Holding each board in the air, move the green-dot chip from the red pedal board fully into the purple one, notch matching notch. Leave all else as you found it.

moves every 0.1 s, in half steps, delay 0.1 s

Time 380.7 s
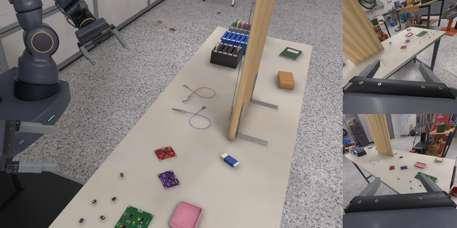C537 R442632389590531531532504405110e349550392 L455629501560537429420534450110e373546531

hold
R508504506500506502500
R522510516501514506500
R541518528504522516500
R555526537504526526500 L498498502
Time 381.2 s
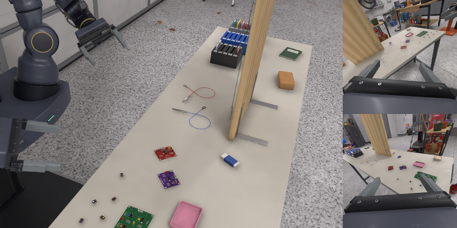C537 R445634391591533526525506403110e350550392 L455629501560537429420534450110e373546532

R564534545505528540500
R566536549504524552462
R561530544504520552500
R552524538500516543500 L500500500
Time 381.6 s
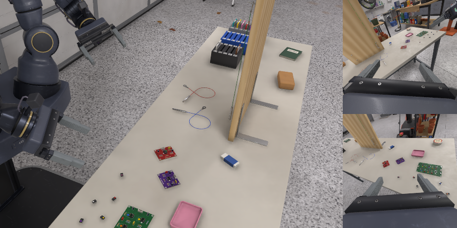C537 R458640400580559512505513401088e355550391 L455629501560537429420534450110e373546531

R538522530497514533500e566494528
R537518528496514530500
R544522531494520528500e580502535
R555528537491528525500e597508548
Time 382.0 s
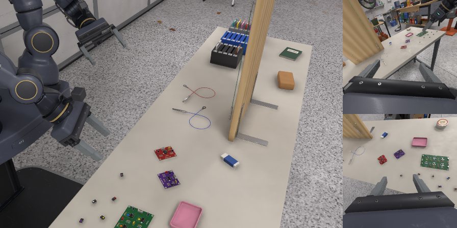C537 R467645406564577503491512401072e368550394 L455629501560537429420534450110e373546531

R565530545488536521500e609514566
R568532546486548511500e611520592
R568532548484558500500e609526619
R565530545485560489500e597536628
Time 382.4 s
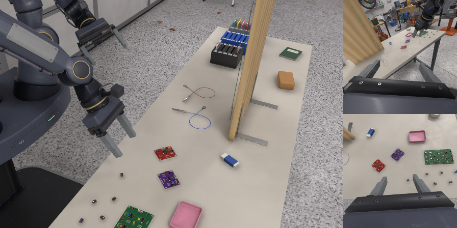C537 R480652415551583480462501407072e390553407 L455629501560538429420534450110e373546531

R563530543488562484500
R558530538492560483500
R556528539495556485500
R555526537498550490500
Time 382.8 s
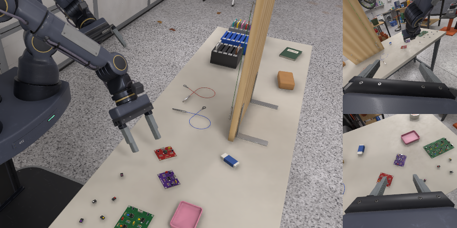C537 R493659424544576453427500432072e408562432 L455629501560538429420534450110e373546531

R551526536501544496500
R541522528502532502500
R532518522503524505500
R517508511
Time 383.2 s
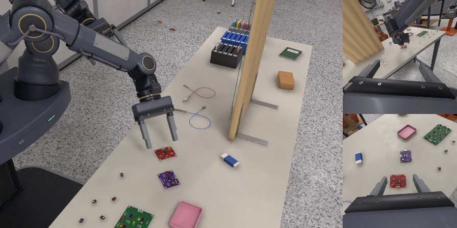C537 R504664431530576442410501456072e421578443 L455629501560538429420533450110e373546531

hold
R498498500500500500500
hold
hold
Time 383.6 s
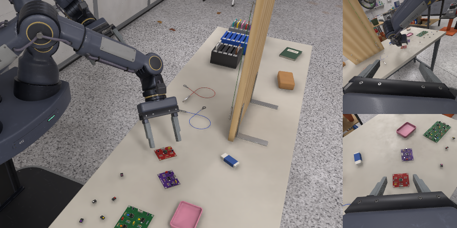C537 R505665432526577441409500459072e424582444 L455629501560537429420534450110e373546531

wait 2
R497496497 L496498499
R495496497
L496498499
hold
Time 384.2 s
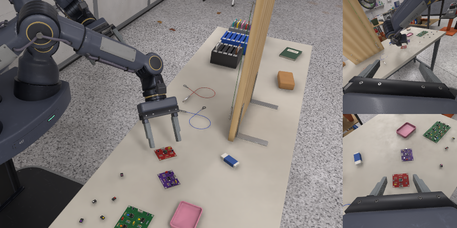C537 R505664432526577442409500459072e424582443 L455629501560537429420534450110e373546531

hold
R499506496
R501514494
R502522491 L498498498
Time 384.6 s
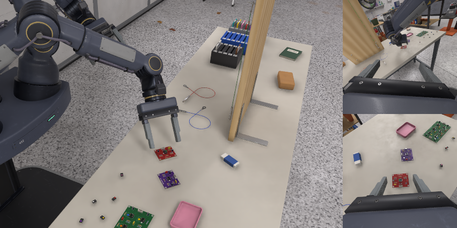C537 R505665432526577441409500459072e424582443 L455629501560537429420534450110e373546531

R502524491
R501522494
R500516498
R498512500
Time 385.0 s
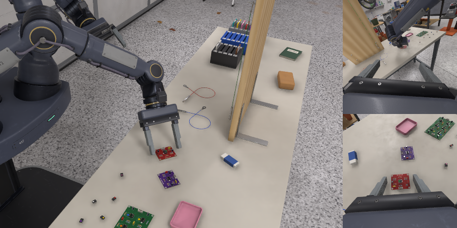C537 R505670430526577441409500459072e426585443 L455629501560537429420534450110e372546531

R498506498
R498502498
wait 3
R498498500500500500460
R498498500500500500460
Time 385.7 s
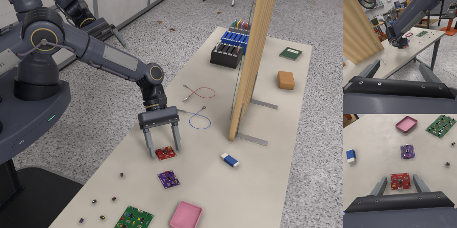C537 R506672430526577441409500459072e426586443 L455629501560537429420534450110e372546531

R498498498500500500460
hold
R498500498500500500460
R498498498500500500490
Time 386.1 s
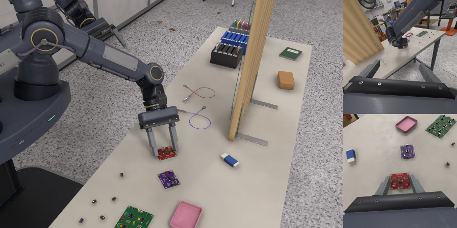C537 R505672430526577441409500459054e426586443 L455629501560537429420533450110e372546531

R498496498500500500490
R498486498500500500490
R498472500500498498500
R494452501498488498500
R490440502494476499500
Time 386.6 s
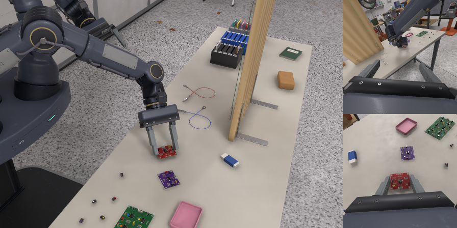C537 R506669430527576441409500458054e426585443 L455629501560537429420533450110e372546531

R486436503489460498500e452434496
R485440505485448499500 L498498498500500500460
R483444506483442498500 L498498498500500500460
R482448504483440498500 L499498496500502500460
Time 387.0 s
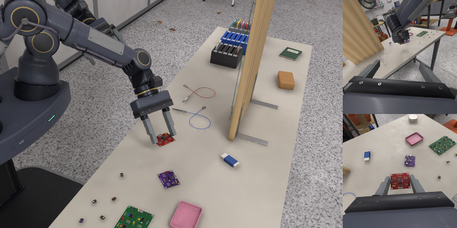C537 R503657431542572445423497436054e417572442 L455629501560537429420533450110e372546531

R480456504485438497500 L507498484504508499460
R483460506485438499500 L518500469507516496460
R483468506484440500500 L530500452509526496460
R485476505483440498500 L541502437513536495460
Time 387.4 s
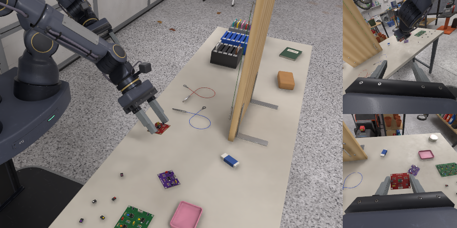C537 R500648432564566461458489410054e405560436 L457629498556539427417535456070e375546534

R483486506483438498500 L553500418517546494460
R481496506483436498500 L562500404521554493470
R481506506484438500500 L567500397521556493500
R482510504485440499500 L567500399519556492500
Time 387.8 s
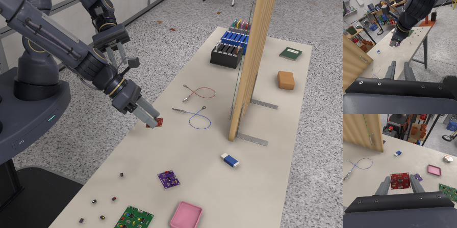C537 R497645434578561485499477403054e397554429 L468630483532546418410542488016e395547544

R483512506485436497500 L567500397521558491500
R483512506485438497500 L564502401521554491500
R483506506485438497500 L556506405519548492500
R485500505485442497500 L546512414515540495500
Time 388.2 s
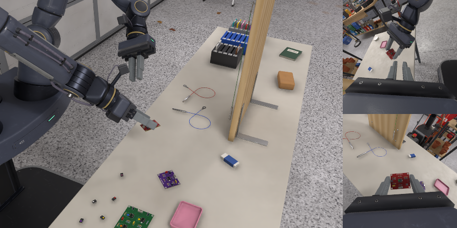C537 R493648435578561513540466415054e397556407 L482630462501558418416545530014e425554544

R486496503487448497500 L526520424511528495500
R489492505489456496500 L509526441505516497500
R491490504491464498500 L499524461
R493492504493474497500 L497518476
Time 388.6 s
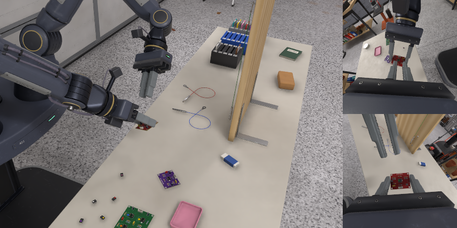C537 R491648436570562534567458438054e394562389 L488634446486564425426544552014e443561535

R496494501498486498500
L495502497500500500500
L498498500
hold
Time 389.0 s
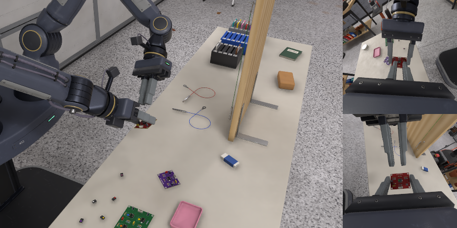C537 R490647436566563541573456448054e393565384 L488637443485564425427544552014e445562533

hold
hold
R498498502
R499498504 L498498502
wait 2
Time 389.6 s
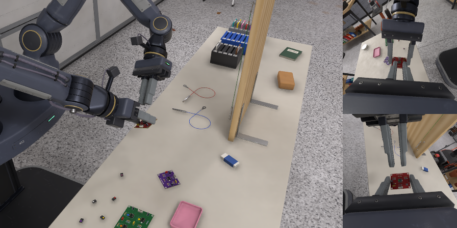C537 R490647437566563541573456448054e394565384 L488637443485564425427544552014e445562533

hold
L496506493
L496516482
L493526471
L494530466500500502500
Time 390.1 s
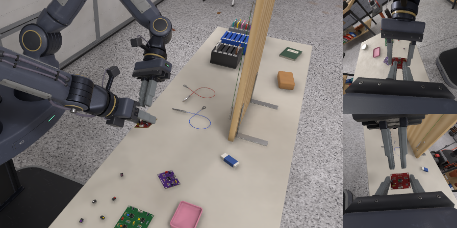C537 R490647437566563541573456448054e394565384 L488638442485564425427544552014e446563532

L496526472
L498520482
L497512488
L496508493
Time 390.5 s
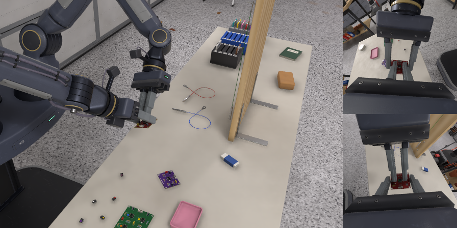C537 R490647437566563541573456448054e394565384 L488644436485564425426543552014e450566529

hold
hold
hold
L500498500500500500486
hold
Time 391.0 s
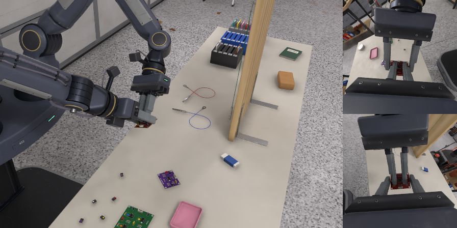C537 R490647437566563541573456448054e394565384 L487645435485564425426543552014e451567528

hold
hold
hold
hold
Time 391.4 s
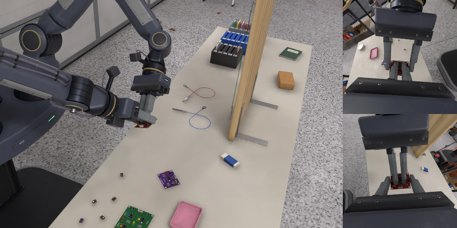C537 R490647437566563541573456448054e394565384 L488645435485564425426543552009e451567528

L497498503
L497496503
L494492501
L494490501
R500502498498500500500 L492488502
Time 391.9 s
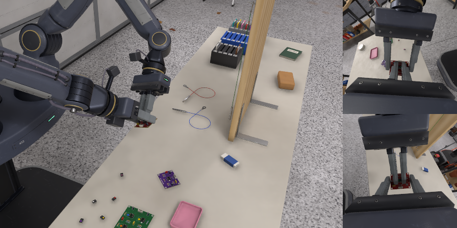C537 R490647437566562541573456448054e394565384 L488645435485564425426543552009e451566528

L492486502
L492484502
L495488503
L495490503
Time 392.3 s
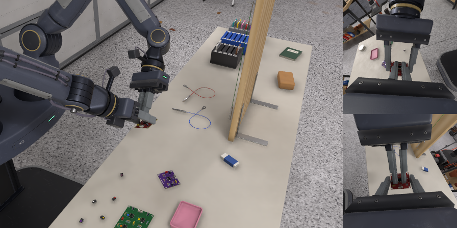C537 R490647437566563541574456448054e394565385 L487643435485564425426543552009e449565528

L494490501
L494492501
hold
hold
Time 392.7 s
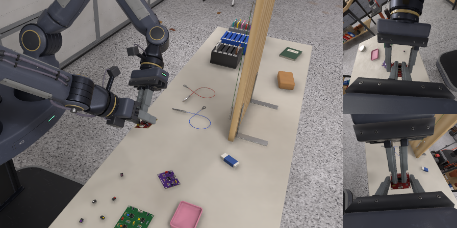C537 R490647437566563541574456448054e394565385 L486641435485564425426543552009e448564529

hold
R500500500504510499500 L500492508
R502504500506520501500 L504486518
R506508499508532500500 L512478536500498502500
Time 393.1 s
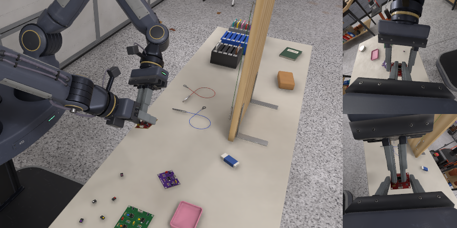C537 R491647437568562539571457444054e394564385 L486640436484564425426543552009e448564529

R509510496510542500500 L524474552501496506500
R511512495514552497500 L539474571502492510500
R513514495517558494500 L552476585503490514500
R513514493517560492500 L560478593504488518500
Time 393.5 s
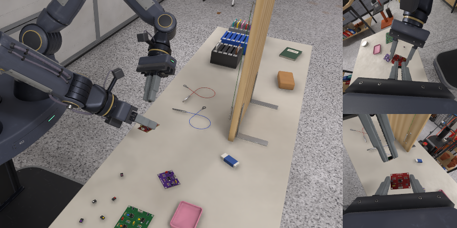C537 R493650436578559521550462422054e397561395 L492636448484564425422539549009e445562533

R513516493519562492500e540502569 L563476597504488520500
R513514493521560491500e542508566 L560478593504488518500
R513514493521560493500e540514561 L554482584504488516500
R513514493521558495500 L545486570503490514500
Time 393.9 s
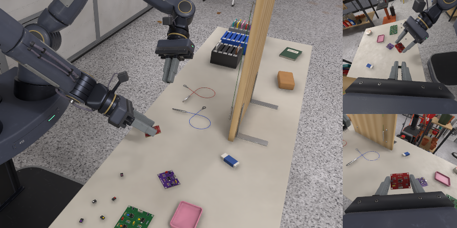C537 R496653435584553494510474404054e404561408 L505631468483564425414527543009e446564538

R513516493522560497500 L538486559503492512500
R515514493523560501500 L528488543502494508500
R515514493523560503500 L519492529501496506500
R513514493522558507500 L507494513
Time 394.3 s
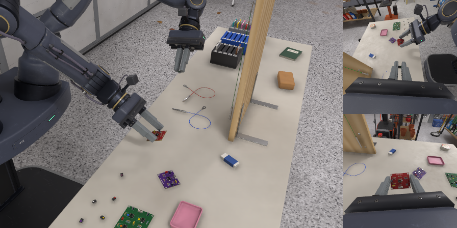C537 R499656433578555470473487405054e412565419 L512629479482564425410520539009e450568539

R513516493521560510500 L501498504
R513516493521558512500
R511516493521558512500
R511518493519556512500
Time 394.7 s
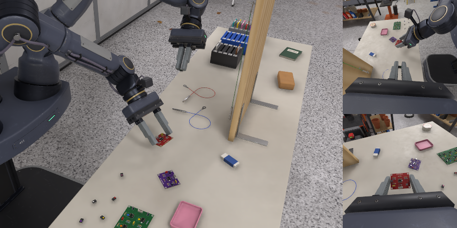C537 R503660432554567449433498426054e419572425 L514629481482564425409518538009e450569540

R509524494515552511500
R507532494512544508500
R505538495509534504500
R503536497504518501500
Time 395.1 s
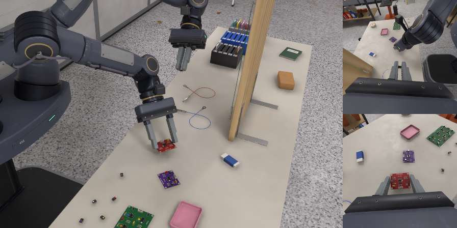C537 R505666431530576442411499454054e427584429 L514629481482564425409518538009e450569540

R500528498502506500500
R498518498
R498510498500500500513
hold
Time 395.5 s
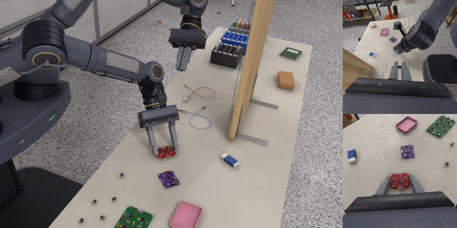C537 R505671431526577441409499458054e430589430 L514629481481564425409518538009e450569540

R498500500
R498500498
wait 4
L497498497
hold
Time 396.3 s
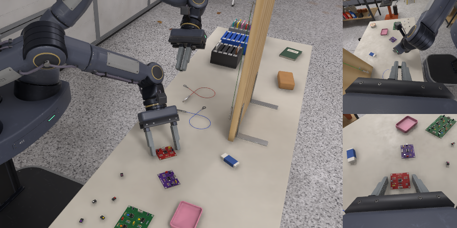C537 R505672431526576441409499458066e430589430 L514629481481564425409518538009e450569540

hold
hold
R498490498
R498476498
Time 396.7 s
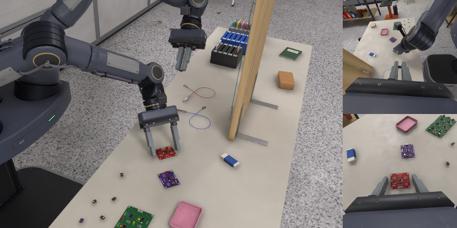C537 R505672431526576441409499458066e430589430 L514629480481564425409518538009e450569539

R499454496500494498500
R498442492500486498500
R500446482499470496500
R500464471499454494505
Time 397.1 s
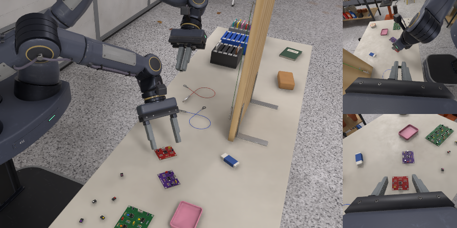C537 R506663430531576443412500452067e428584428 L514629480481564425409518538009e450569539

R499482467499446494500
R499492467498442492500
R499498467498440492500
R499500467498440492500
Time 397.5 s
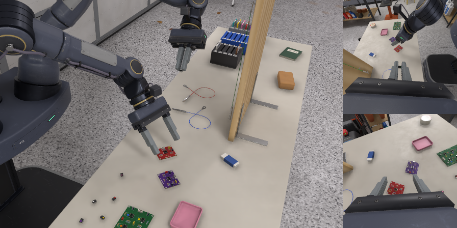C537 R506659424554573458437503423072e419573416 L514629480481564425409518538009e450569539

R501498467498442492500
R501500467498442492500
R499500467498442492500
R497500468499442494500
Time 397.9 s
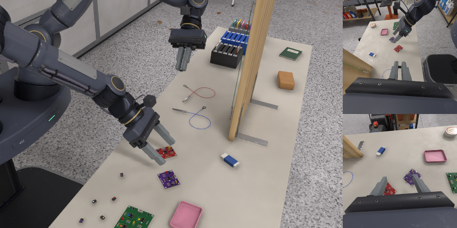C537 R507660417570569484474503403072e411569403 L514629480481564425409518538009e450569540

R499498467499442494500
R501500467498442492500
R501500469498446492500
R500504473499452494500
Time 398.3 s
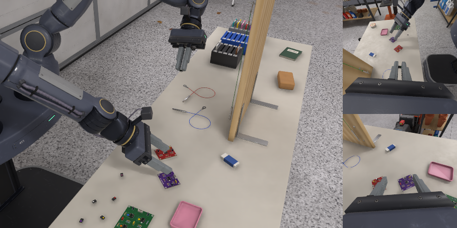C537 R507660410574566513515502401072e406569391 L514629480482564425409518538009e450569540

R498506480499460494500
R498510484499470496500
R498512490500482498500
R499514496
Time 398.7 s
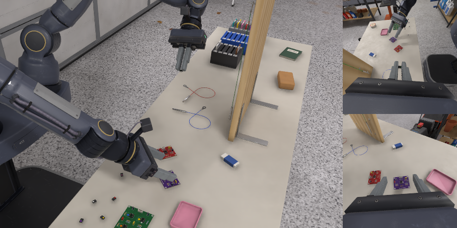C537 R507662406570564531540500408072e405573386 L513629480482564425409518538009e450569540

R498510500502498500500
hold
hold
R498498500
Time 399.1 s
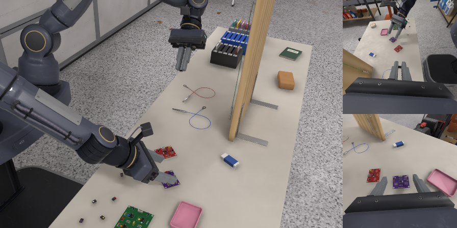C537 R507663406570564533542500409072e406575384 L513629480481564425409518538009e450569540

R498500500
R502506500
R504516501
R507524503
R507528505
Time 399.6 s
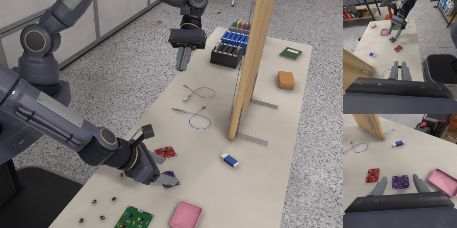C537 R508666406570564533542501409072e407576384 L513629480482564425409518538009e450569540

R505524503
R502520502
R500512500
R498506500
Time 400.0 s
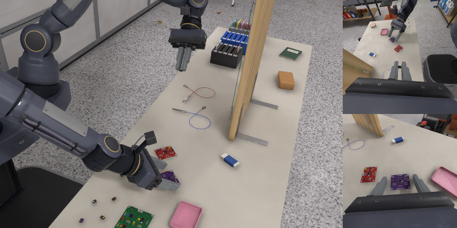C537 R509670407570564533542500409072e410580382 L514629480482564425409518538009e450569540

hold
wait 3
R496500499
hold
hold
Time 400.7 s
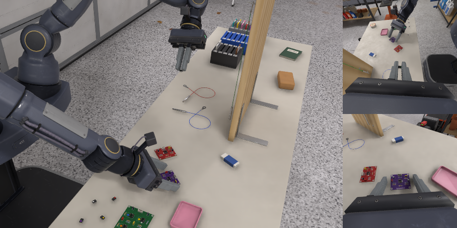C537 R509671407570564533542500409072e410581381 L514629480482564425409518538009e450569540

R498500498500500500460
R498500498500500500460
R498500498500500500460
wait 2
R498500500500500500460
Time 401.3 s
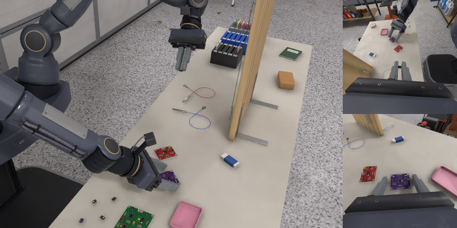C537 R509671406570563533542500409062e410582380 L513629480481564425409518538009e450569540

R496502501500500500490
R496500501500500500490
R496496501500500500490 L494498493
R498486502 L489498480
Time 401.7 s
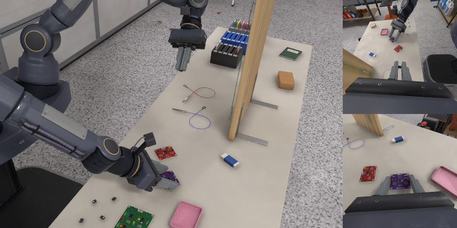C537 R509671406570563533542500409054e410582380 L513629480481564425409518538009e450569540

R497468505500498500500 L481498459
R494448508498492498500 L472500441
R483440516495480497500 L465500420
R472440529494464493500 L458500403
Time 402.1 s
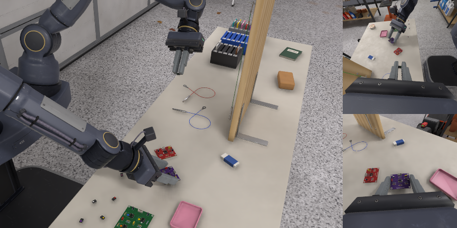C537 R508666407569563534544499410054e408577383 L511629473481564425409518538009e449567538

R464448539493452489500 L453502392
R461454544492446490500 L452502386
R462462541492448490500 L455506393
R464464541492450490500 L459510399
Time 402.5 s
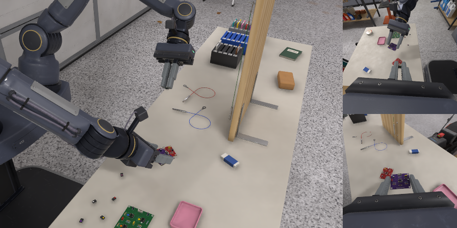C537 R503656413562562548565493424054e404572385 L503630454481564426410518539009e448564531

R469470536494458491500 L466518415
R474474530494464493500 L475524436
R479478523497472495500 L484526455
R485484516497480497500 L489520472
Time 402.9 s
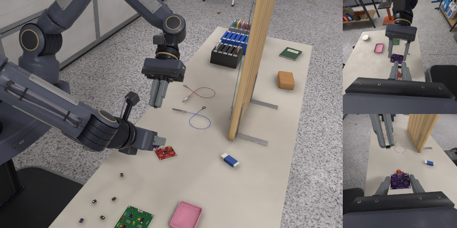C537 R496650421548561563585484450054e402570385 L496633435481564426409518538009e450565523

R490490510500488498500 L494512483
R495494505
hold
hold
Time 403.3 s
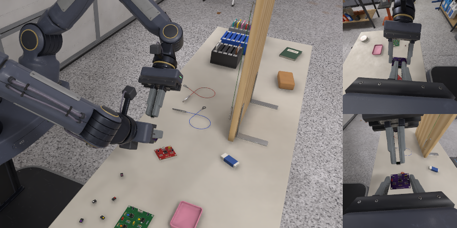C537 R494647424541561568591482462054e402570386 L494637429481564425409518538009e452566521

hold
hold
R500498502 L499498504
hold
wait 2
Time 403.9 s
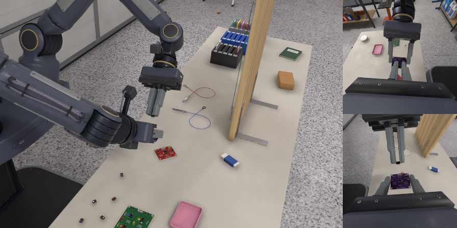C537 R494647424541561568591482462054e403570386 L494636430482564425409518538009e451566521

L496506491
L492512481
L489520468
L490524463
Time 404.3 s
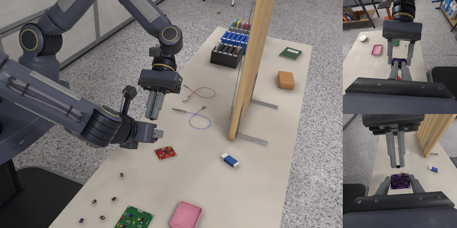C537 R494647424541561568591482462054e403570386 L493638427481564425409518538009e452567520

L491524471
L494520483
L498514492
L500508498
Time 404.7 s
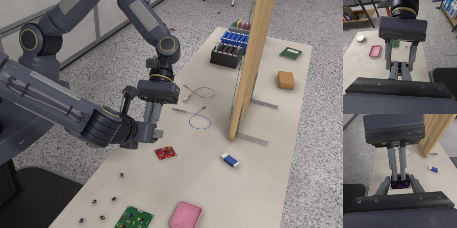C537 R494647424541561568591482462054e403570386 L492643422481564426409518538009e454569516

hold
hold
L498500500
hold
hold
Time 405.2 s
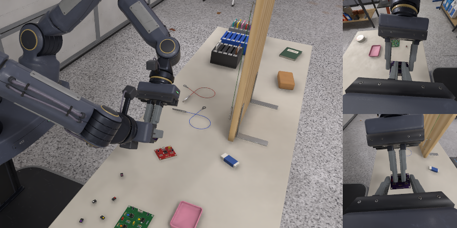C537 R494647424541561568591482462054e403570386 L492644421481564425409518538009e455570516

hold
hold
hold
L498500500
hold
hold
L498500500
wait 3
L500502500
L502506500
R498498502 L502510502
L500512502e511512502
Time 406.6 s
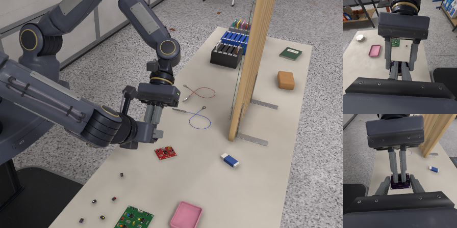C537 R494647424541561568590482462054e403570386 L493645421481564425410518538009e456571515

L500514502502498500500e510512500
L502516500
L502516500
L502516502502500500500
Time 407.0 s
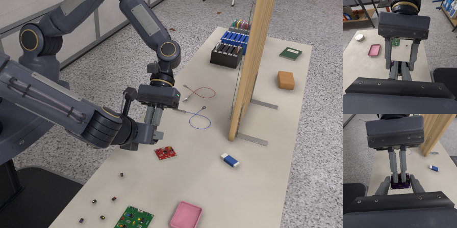C537 R494648424541562567590482461054e403570386 L493646421481564425409518538009e457572516

L502516502
hold
L500506502
L498500502
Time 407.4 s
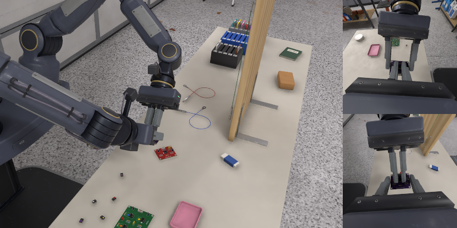C537 R494648423541562567590482461054e403570386 L493647421480563425409518539009e457573516

L498494502
L496490501
L496490501
L496490501
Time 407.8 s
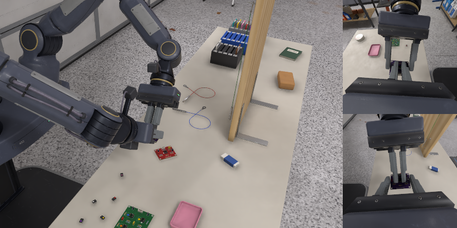C537 R494647424541561567590482461054e403570386 L493645421481564426409518538009e456571516

hold
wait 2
L498498498
L500500500500500500510
L500502500500500500505
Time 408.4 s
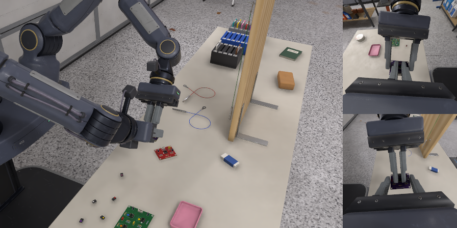C537 R494646424541561568590482462054e402570386 L493645421481565426409518538009e456571516

L498500500
hold
hold
hold
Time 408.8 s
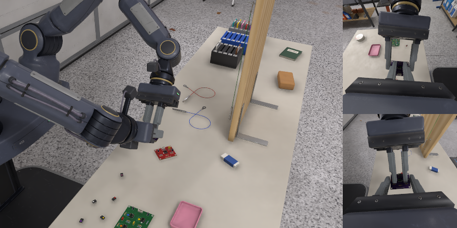C537 R494647424541561568591482462054e403570386 L493645421481565426409518538016e456571516

L498498502
L499490504
L498480509
L500468516
L499462523
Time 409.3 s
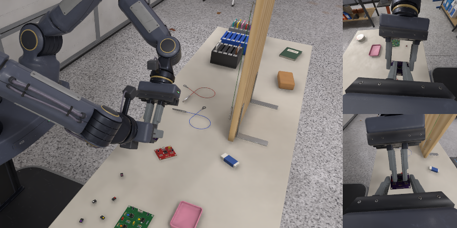C537 R494647424541561568591482462054e403570386 L493643422481565426409518538014e455570516

L501466522
L500478516
L500488508
hold
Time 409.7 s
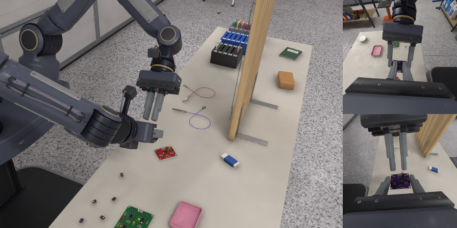C537 R494647424541561568591482462054e403570386 L493637426482565426409518538014e452567519

hold
hold
R501502496500506500500 L499494506
R506508490500512502500 L501488514
R514516482503522505500 L506476527
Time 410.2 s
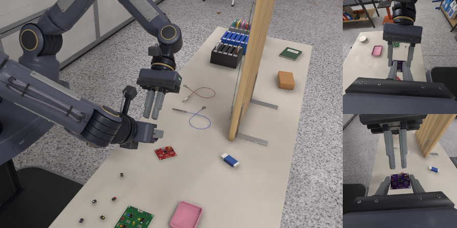C537 R494647424542561567590482460054e403570386 L493636426481565426409518538014e452567520

R521522475506530507500 L508466537
R525528468506540507500 L511458547
R530534462506548509500 L512454553500500500540
R534538460508552510500 L509458549500500500540
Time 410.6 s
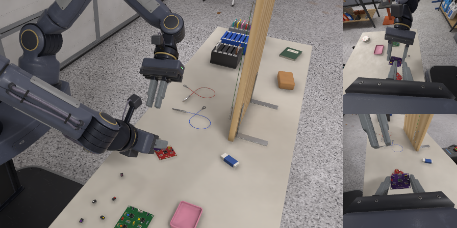C537 R498651420550561561583486446054e403571385 L495631432482565426409518538014e449564524

R534540460508552510500 L509466539500500500540
R532544460506550509500 L506476527500500500540
R529546465506544507500 L502484518500500500540
R519548475505532505500 L498490511500502500535
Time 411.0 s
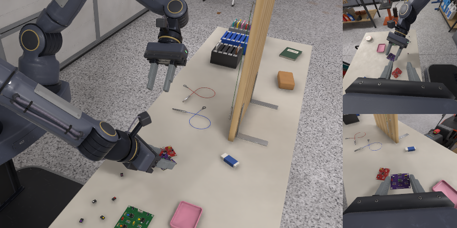C537 R506660410566563542556496417054e406574385 L497623442482565426409518538045e446562528

R509542486503518503500
R503532495
R500522500500502500500
R498512500
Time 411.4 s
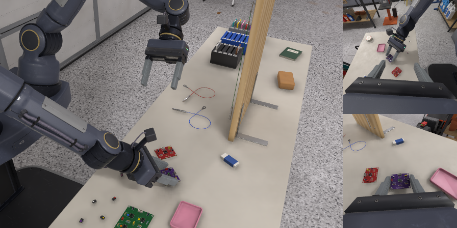C537 R509669407570564533542500409054e410579383 L497622443481565426409518539080e445562528

R498510500500500500513
hold
hold
hold
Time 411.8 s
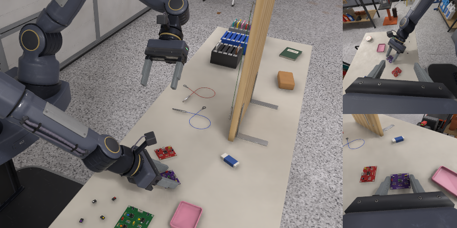C537 R509671407570564532542500409054e410581381 L497622443481565426409518539080e445562528

hold
hold
R497488503
R495474503
R490448502 L498498500
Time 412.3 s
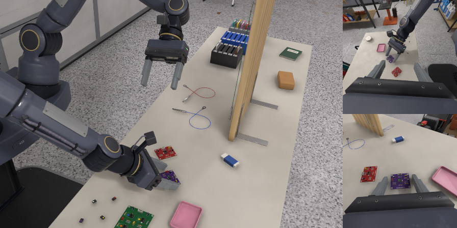C537 R509670407570564533542500409067e410581382 L497622443481565426409518539080e445562528

R478434503500500500523
R456424506
R438424508
R434434509
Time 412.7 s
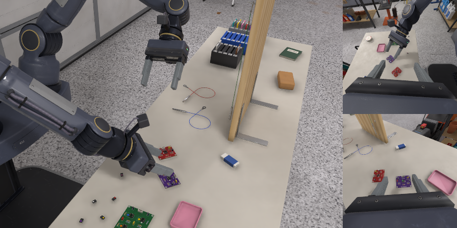C537 R503657408570564532542500409067e403570386 L497622443481565426409518539080e445562528

R443450509
R459466507
R472478504
R486488503
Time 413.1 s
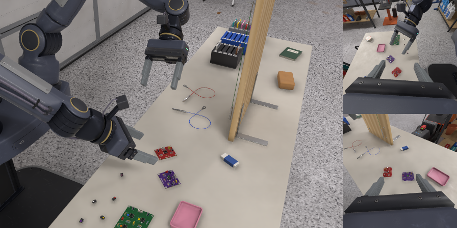C537 R493647409570564532542500409090e391561389 L497622443481565426409518539080e446562528

hold
hold
hold
hold
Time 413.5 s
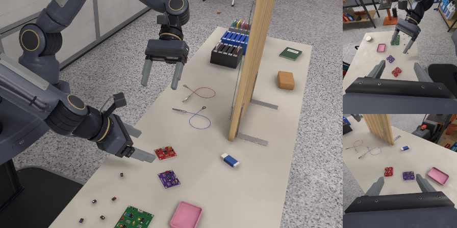C537 R492646409570564533542500409090e390559389 L497622443481565426409518539080e446562528

hold
hold
hold
hold
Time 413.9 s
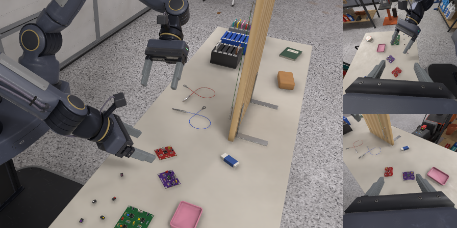C537 R492646409570564533542500409090e390559389 L497622443481565426409518539080e446562528

hold
hold
hold
hold
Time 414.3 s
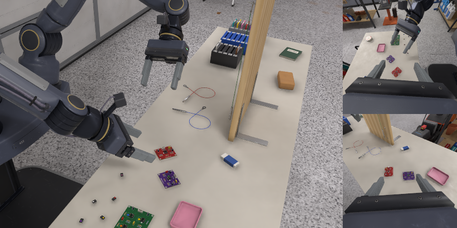C537 R492646409570564533542500409090e390559389 L497622443481565426409518539080e446562528

done
